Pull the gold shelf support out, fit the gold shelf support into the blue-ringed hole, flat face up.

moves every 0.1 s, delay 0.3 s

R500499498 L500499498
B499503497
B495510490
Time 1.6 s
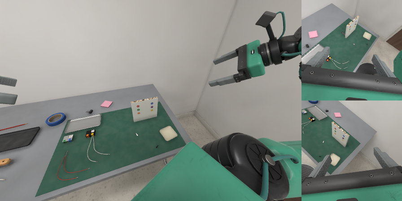C539 R560539346442560555540463584110e644576284 L417533304553564556574497433110e354568223

B489519481
B485528471
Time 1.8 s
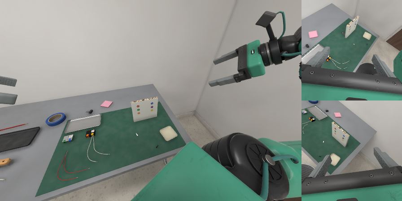C539 R560539346442560555540463584110e644576284 L417533304553564556574497433110e354568223

B481537463
B477545455
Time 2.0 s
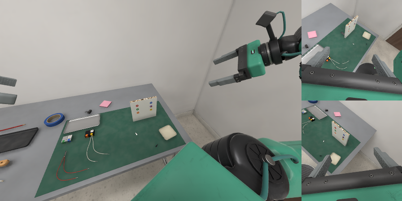C539 R560540346442561554540463584110e644575285 L417533304553564556574497433110e354568222

B475550449
B473554445
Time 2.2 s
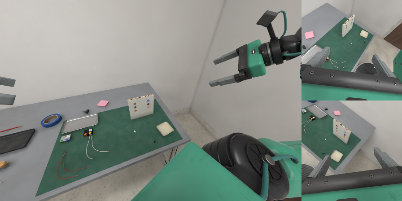C539 R560539346442560555540463584110e644576287 L417533303553564556574497433110e354568222

B472557443
B472559442
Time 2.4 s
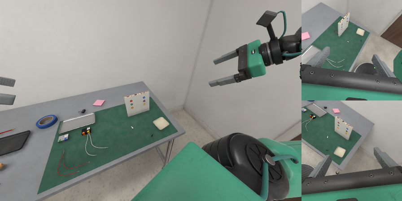C539 R560539346442560555540463584110e644576284 L417533303553564556574497433110e353568223

B472558442
B473555444
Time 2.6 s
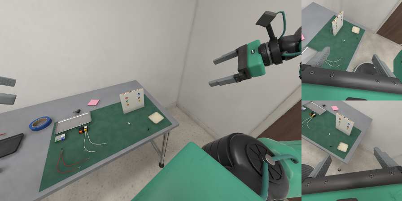C539 R560539346442560555540463584110e644576290 L417533304553564556574497433110e354568222

B475550449
B477545455
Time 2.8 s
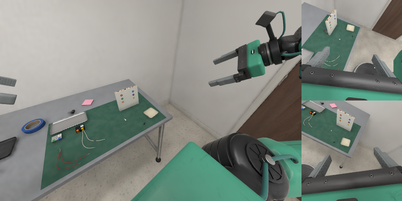C539 R560539346442560555540463584110e644576291 L417533304553564556574497433110e354568223

B481538462
B485529470
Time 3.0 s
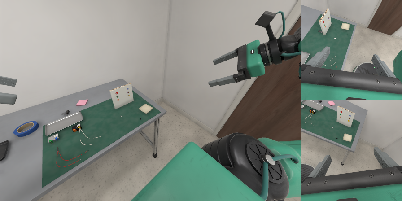C539 R560539347442560555540463584110e644576290 L417533304553564556574497433110e355568224

B489520479
B494511489
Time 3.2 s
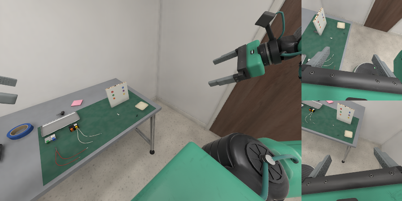C539 R560539347442560555540463584110e644576285 L417533304553564556574497433110e354568224

hold
hold
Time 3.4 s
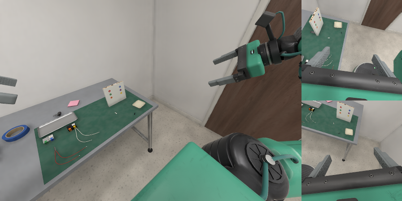C539 R560539347442560555540462583110e645576287 L417533304553564556574497433110e354568224

hold
hold
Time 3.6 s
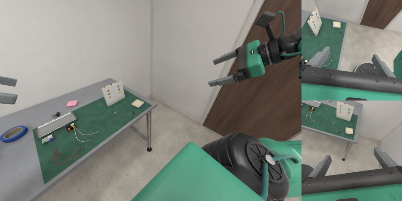C539 R560539347442560555540463583110e645576285 L417533304553564556574497433110e354568224

hold
hold
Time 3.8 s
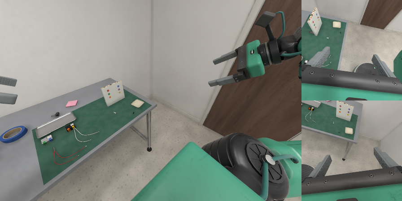C539 R560540346442561555540463584110e644575283 L417533304553564556574497433110e354568223

hold
hold
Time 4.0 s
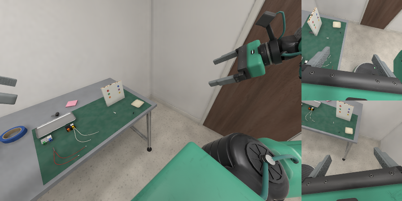C539 R560539346442560555540463584110e644576284 L417533304553564556574497433110e354568223

R492505504500500501497
R483511510499501502490
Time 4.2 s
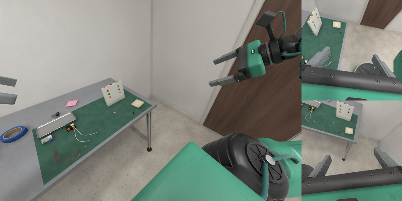C539 R560539346442560555540463584110e644576284 L417533304553564556574497433110e354568223

R473517516499502503500
R466521521499502504494
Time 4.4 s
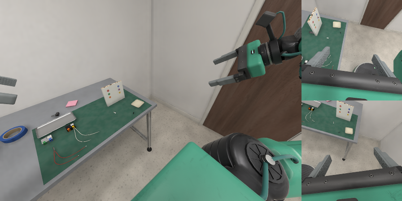C539 R559540347442560555541463584107e644576284 L417533304553564556574497433110e354568223

R464524523499502505500e497490519
R464524523499502505493
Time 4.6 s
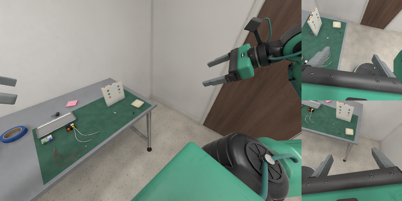C539 R553544351441560555543465583100e644574286 L417533304553564556574497433110e354568223

R464523523499502505500
R463523523498503505494
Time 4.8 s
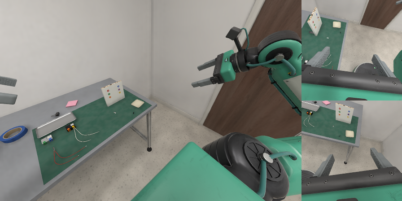C539 R545550357440558555545467583094e644572290 L417533304553564556574497433110e354568223

R463524524498503505500
R463524524499502505493e487490539
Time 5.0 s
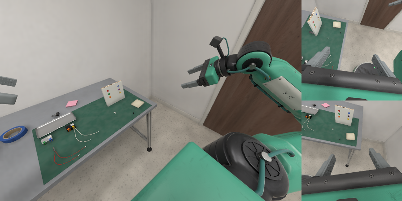C539 R539554361439557555547469583087e644570292 L417533304553564556574497433110e354568223

R463523524499502504500
R464523524499502504493
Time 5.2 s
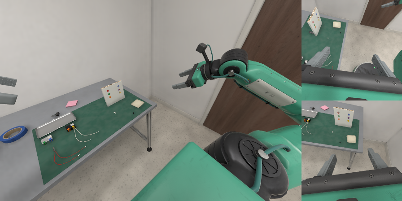C539 R530560367439556556550473582081e643566299 L417533304553564556574497433110e354568223

R464523524499503505500
R463523524499503505494
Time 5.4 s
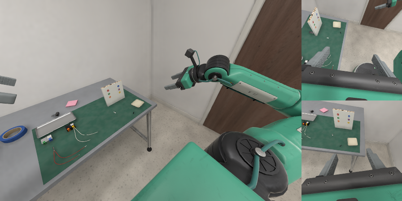C539 R522565372437555556551475582074e640563307 L417532304553564556574497433110e354567223

R463523525498502505500
R463523525498502505493
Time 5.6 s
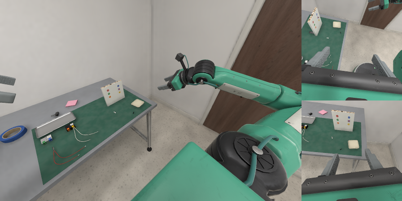C539 R514570378437553556553478582067e636561316 L417532304553564556574497433110e354567223

R463523525499503505500
R463522525499503505494
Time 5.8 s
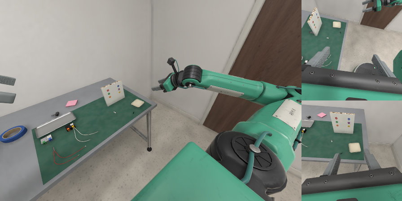C539 R503577385435552556556482581061e628560330 L417532304553564556574497433110e354567223

R463522525499503504500e466503536
R464523525499503504493e465503534
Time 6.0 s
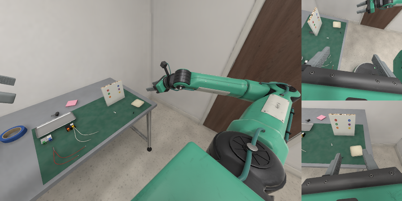C539 R495583390435550557558485580054e622561338 L417532304553564556574497433110e354567223

R464522526499502505500
R464522526498502505494
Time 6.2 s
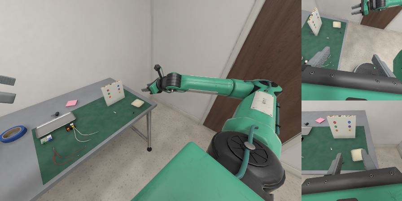C539 R487589396434549558560488579048e615562346 L417533304553564556574497433110e354568223

R463523526498503505500
R463522527499503505493
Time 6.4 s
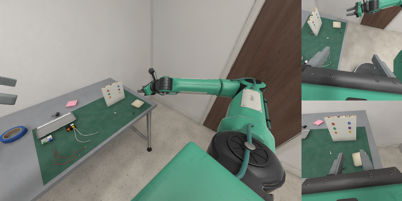C539 R481593400434547558561490578041e611562349 L417533304553564556574497433110e354568223

R464521527499503504500
R464521527499503504500e458513519
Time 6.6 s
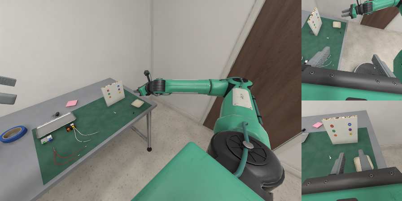C539 R470600408433546558563494577035e599566358 L417533303553564556574497433110e354568223

R464521527499502504500
R464520527
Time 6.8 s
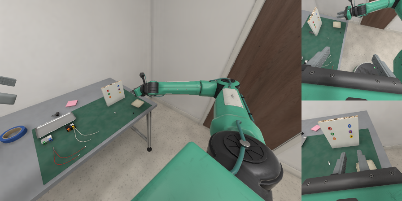C539 R462605414432544559565497576028e591570362 L417533303553564556574497433110e354568223

R468518525500501501500
R474515522500501500497
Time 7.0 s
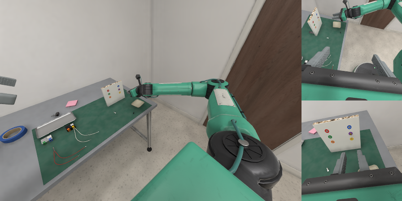C539 R454610420432543559566500576028e582573366 L417533303553564556574497433110e354568222

R481510517
R486506511e479503504
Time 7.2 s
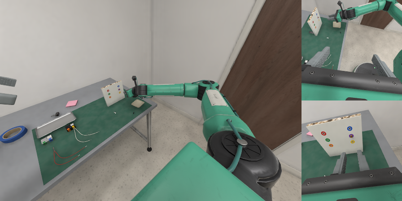C539 R448614424432543559566500576028e577575367 L417533303553564556574497433110e354568222

R493502506e486500503
hold
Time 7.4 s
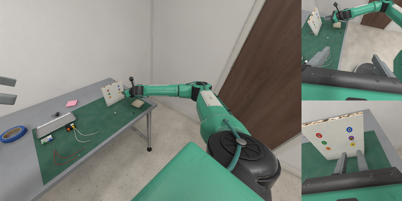C539 R443618428432543559566500575025e570577368 L418533303553564556574497433110e354568222

hold
hold
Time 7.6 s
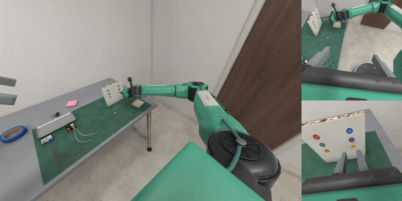C539 R440619431432543560566500575025e565578369 L418533303553564556574497433110e354568222

hold
hold
hold
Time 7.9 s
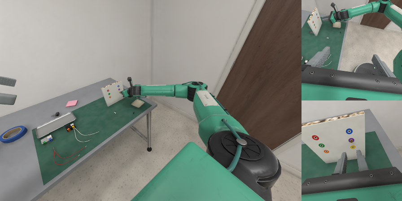C539 R440619431432543560566500575025e565578370 L418533303553564556574497433110e354568222

hold
R501498498
hold
R501498498
hold
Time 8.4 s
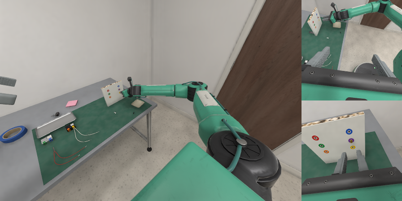C539 R440619431432543560566500575025e565578370 L418533303553564556574497433110e354568222

hold
R495500504
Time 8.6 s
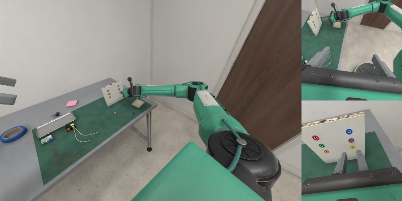C539 R440619431432543560566500575025e565578369 L418533303553564556574497433110e354568222

R490501509501501500500
R487501512
R487501513
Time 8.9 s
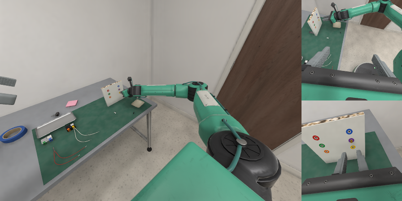C539 R440619431432543560566500575025e564578370 L418533303553564556574497433110e354568222

R489499510
R492499507
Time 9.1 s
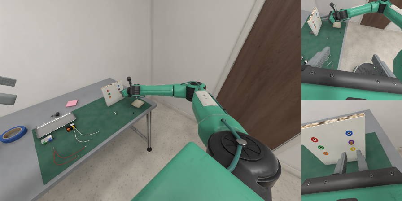C539 R438619433432542560567500575025e562578370 L418533303553564556574497433110e354568222

R495499505e490498501
R497499502e492498501
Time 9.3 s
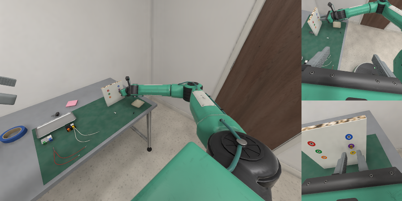C539 R435620436433542561567499575025e559579370 L418533303553564556574497433110e354568222

Re494498501
hold
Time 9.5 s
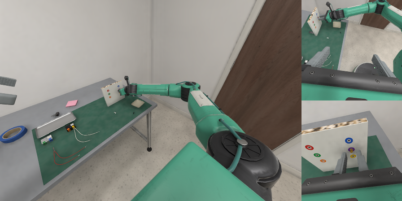C539 R433620438433542561567499574025e556579371 L418533303553564556574497433110e354568222

hold
R500498499500500500475
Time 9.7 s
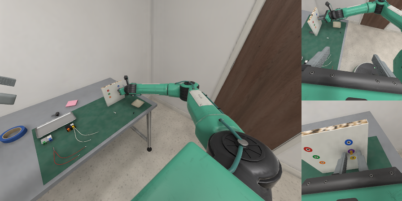C539 R432619439433542561567499574025e555578371 L418533303553564556574497433110e354567222

hold
R500499498
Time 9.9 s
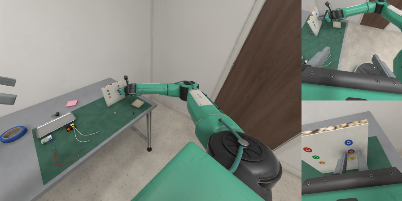C539 R432620439433542561567499574025e555578371 L418533303553564556574497433110e354568222

hold
hold
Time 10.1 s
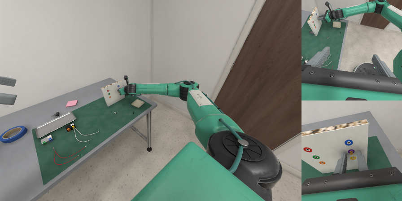C539 R432619439433542561567499574017e554578371 L418533303553564556574497433110e354568222

hold
R501499498
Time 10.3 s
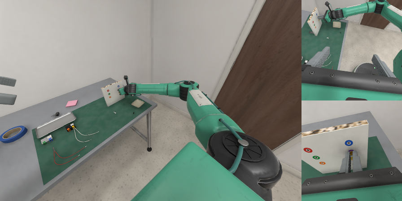C539 R432619439433542561567499574006e554578371 L418533303553564556574497433110e354568222

R502499497
R503499496
R503499496
R503499496
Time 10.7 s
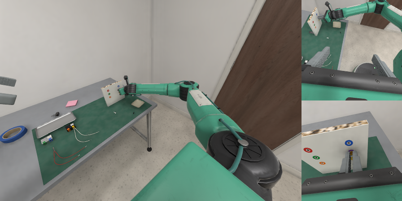C539 R432619439433542561567499574006e555578371 L418533303553564556574497433110e354568222

R503499496
R502499497
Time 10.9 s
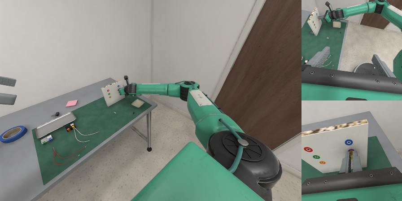C539 R433619438433542561567499574006e555578371 L418533303553564556574497433110e354568222

R502498497
R502498497
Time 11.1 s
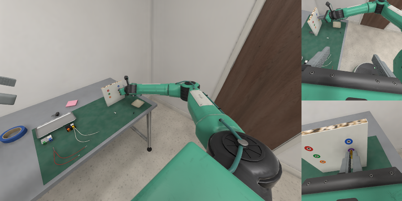C539 R433619438433542561567499574006e556578371 L418533303553564556574497433110e354568222

R502499497
R504499496
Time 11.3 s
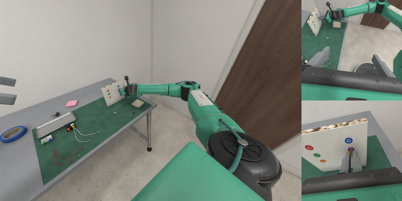C539 R433619438433542561567499574006e556578371 L418533303553564556574497433110e354568222

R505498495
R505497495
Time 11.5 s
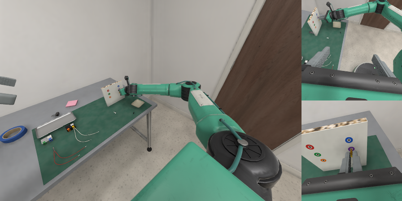C539 R434619437433542561567499574006e557578371 L418533303553564556574497433110e354568222

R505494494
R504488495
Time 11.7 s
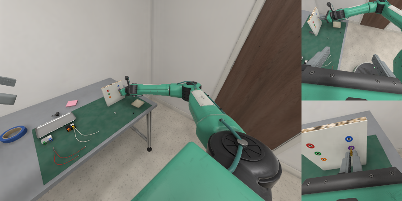C539 R435619436433542561567499574006e559578370 L418533303553564556574497433110e354568222

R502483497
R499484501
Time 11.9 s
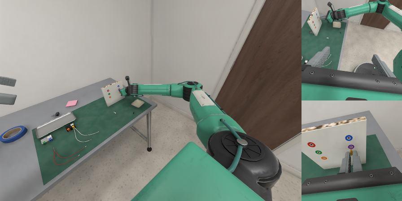C539 R436619435433542561567499574007e559578370 L418533303553564556574497433110e354568222

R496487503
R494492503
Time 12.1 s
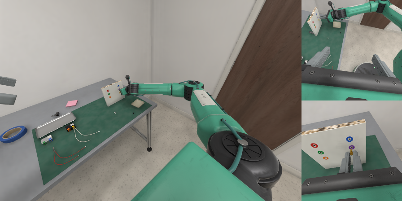C539 R436616435433542561567500574008e561577370 L418533303553564556574497433110e354568222

R495495503e490496502
Re494498501
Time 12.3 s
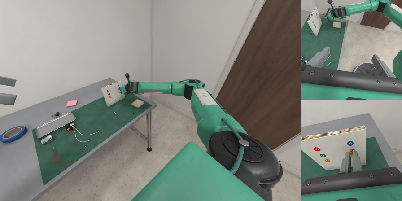C539 R436613435433542561567499574006e561575371 L418533303553564556574497433110e354568222

R500499499
hold
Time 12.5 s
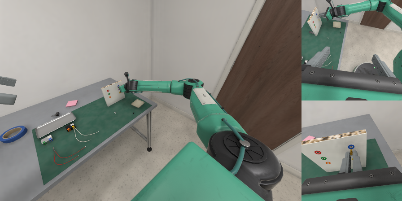C539 R435612436433542561567499574006e559574371 L418533303553564556574497433110e354568222

hold
R499499500
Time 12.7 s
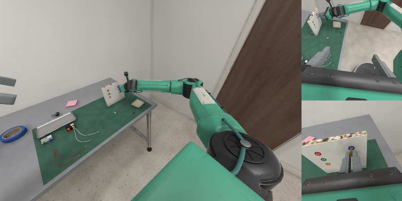C539 R434611437433542561567499574006e559574371 L418533303553564556574497433110e354568222

R498499501
R498499502501499500500
R499498501
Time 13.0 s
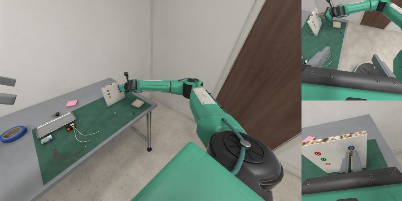C539 R434611437433542561567499574006e558574371 L418533303553564556574497433110e354568222

R499498501
R498498501
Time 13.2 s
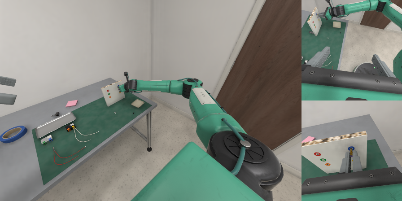C539 R434611437433542561567499574006e558574371 L418533303553564556574497433110e354568222

R498498501
R498498502
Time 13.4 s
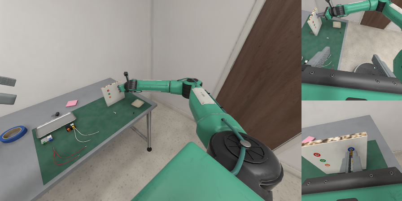C539 R433611438432542560566499575006e557574371 L418533303553564556574497433110e354568222

hold
hold
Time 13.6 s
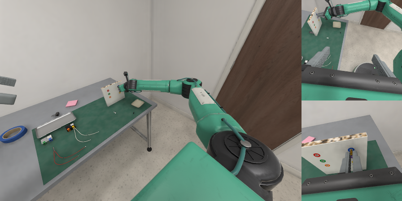C539 R433611438432542560566499575006e557574371 L418533303553564556574497433110e354568222

hold
R498498502
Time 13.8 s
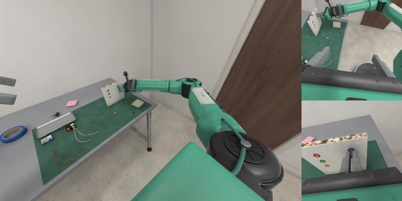C539 R433611439432542560566499575006e556573372 L418533303553564556574497433110e354568223

R497498503
R496498503
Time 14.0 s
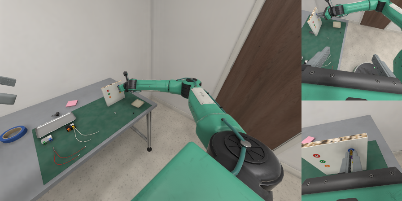C539 R433611439432542560566499575006e556573372 L417533303553564556574497433110e354568223

R497498502
hold
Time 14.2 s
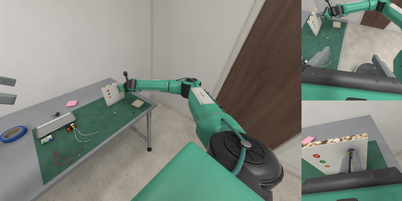C539 R432611439432542560566499575006e555573372 L417533303553564556574497433110e354568223

hold
R499498500
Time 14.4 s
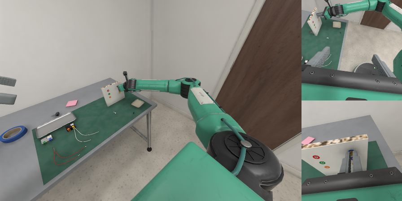C539 R432611439432542560566499575006e555573372 L417533303553564556574497433110e354568223

R500498499
hold
R500498498
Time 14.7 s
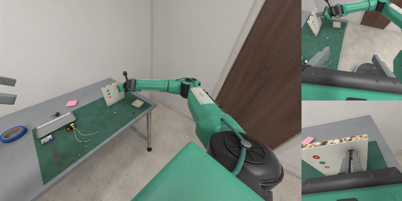C539 R432611439432542560566499575006e555573372 L417533303553564556574497433110e354568223

hold
hold
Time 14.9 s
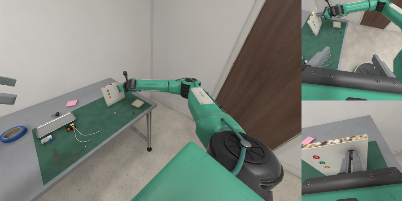C539 R432611439432542560566499575006e556574371 L417533303553564556574497433110e354568222

R500498498500500501524
hold
hold
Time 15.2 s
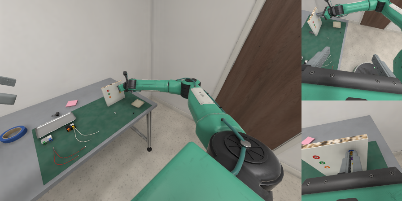C539 R432611439432542561566499575006e556574371 L418533303553564556574497433110e354568222

R501500499
R504499496e502496500
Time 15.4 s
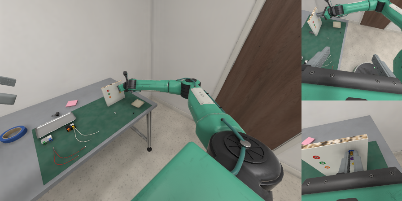C539 R432611439432542560566499575021e556574371 L418533303553564556574497433110e354568222

R511498490
R519494482
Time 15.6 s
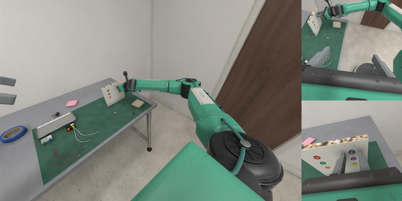C539 R432611439432542560566499575030e556574371 L418533303553564556574497433110e354568222

R527489475
R528484474
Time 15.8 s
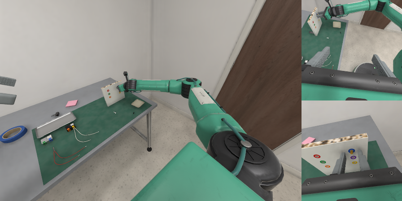C539 R433611438432541560566499575030e557573371 L418533303553564556574497433110e354567222

R524483478e525491495
R517484483
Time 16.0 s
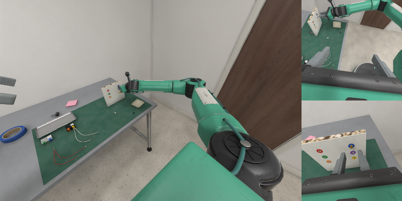C539 R438610433432541561566499575030e562573371 L418533303553564556574497433110e354567222

R512486488500500499500
R507490492
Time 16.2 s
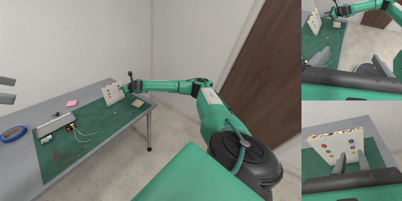C539 R444606428432541561566500575030e569573369 L418533303553564556574497433110e354568222

hold
hold
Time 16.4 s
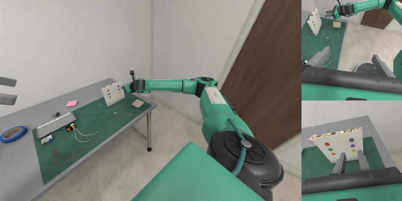C539 R448603425432542561566499575030e576570368 L417533303553564556574497433110e354568222

hold
hold
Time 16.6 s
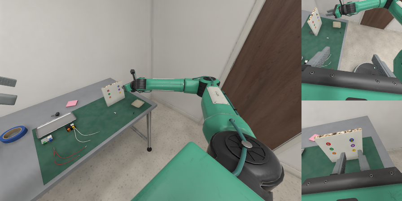C539 R449602424432542561567499575030e576570368 L417533303553564556574497433110e354568222

hold
hold
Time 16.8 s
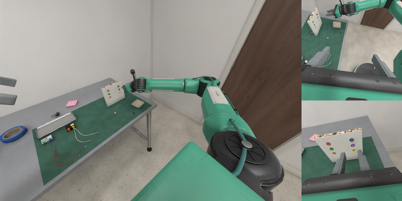C539 R449602424432542561566499575030e576569368 L417533303553564556574497433110e354568222

hold
hold
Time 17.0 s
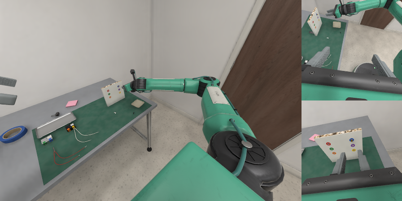C539 R449602424432542561566499575030e576569368 L417533303553564556574497433110e354568222

hold
hold
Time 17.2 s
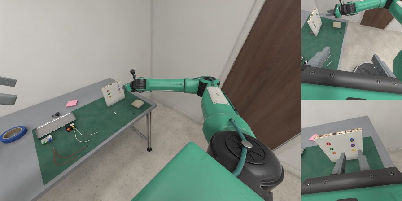C539 R449602424432542561566499575030e576569368 L418533303553564556574497433110e354568222

hold
hold
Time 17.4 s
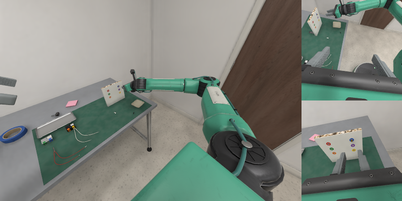C539 R449602424432542561566499575030e576569368 L418533303553564556574497433110e354568222

done
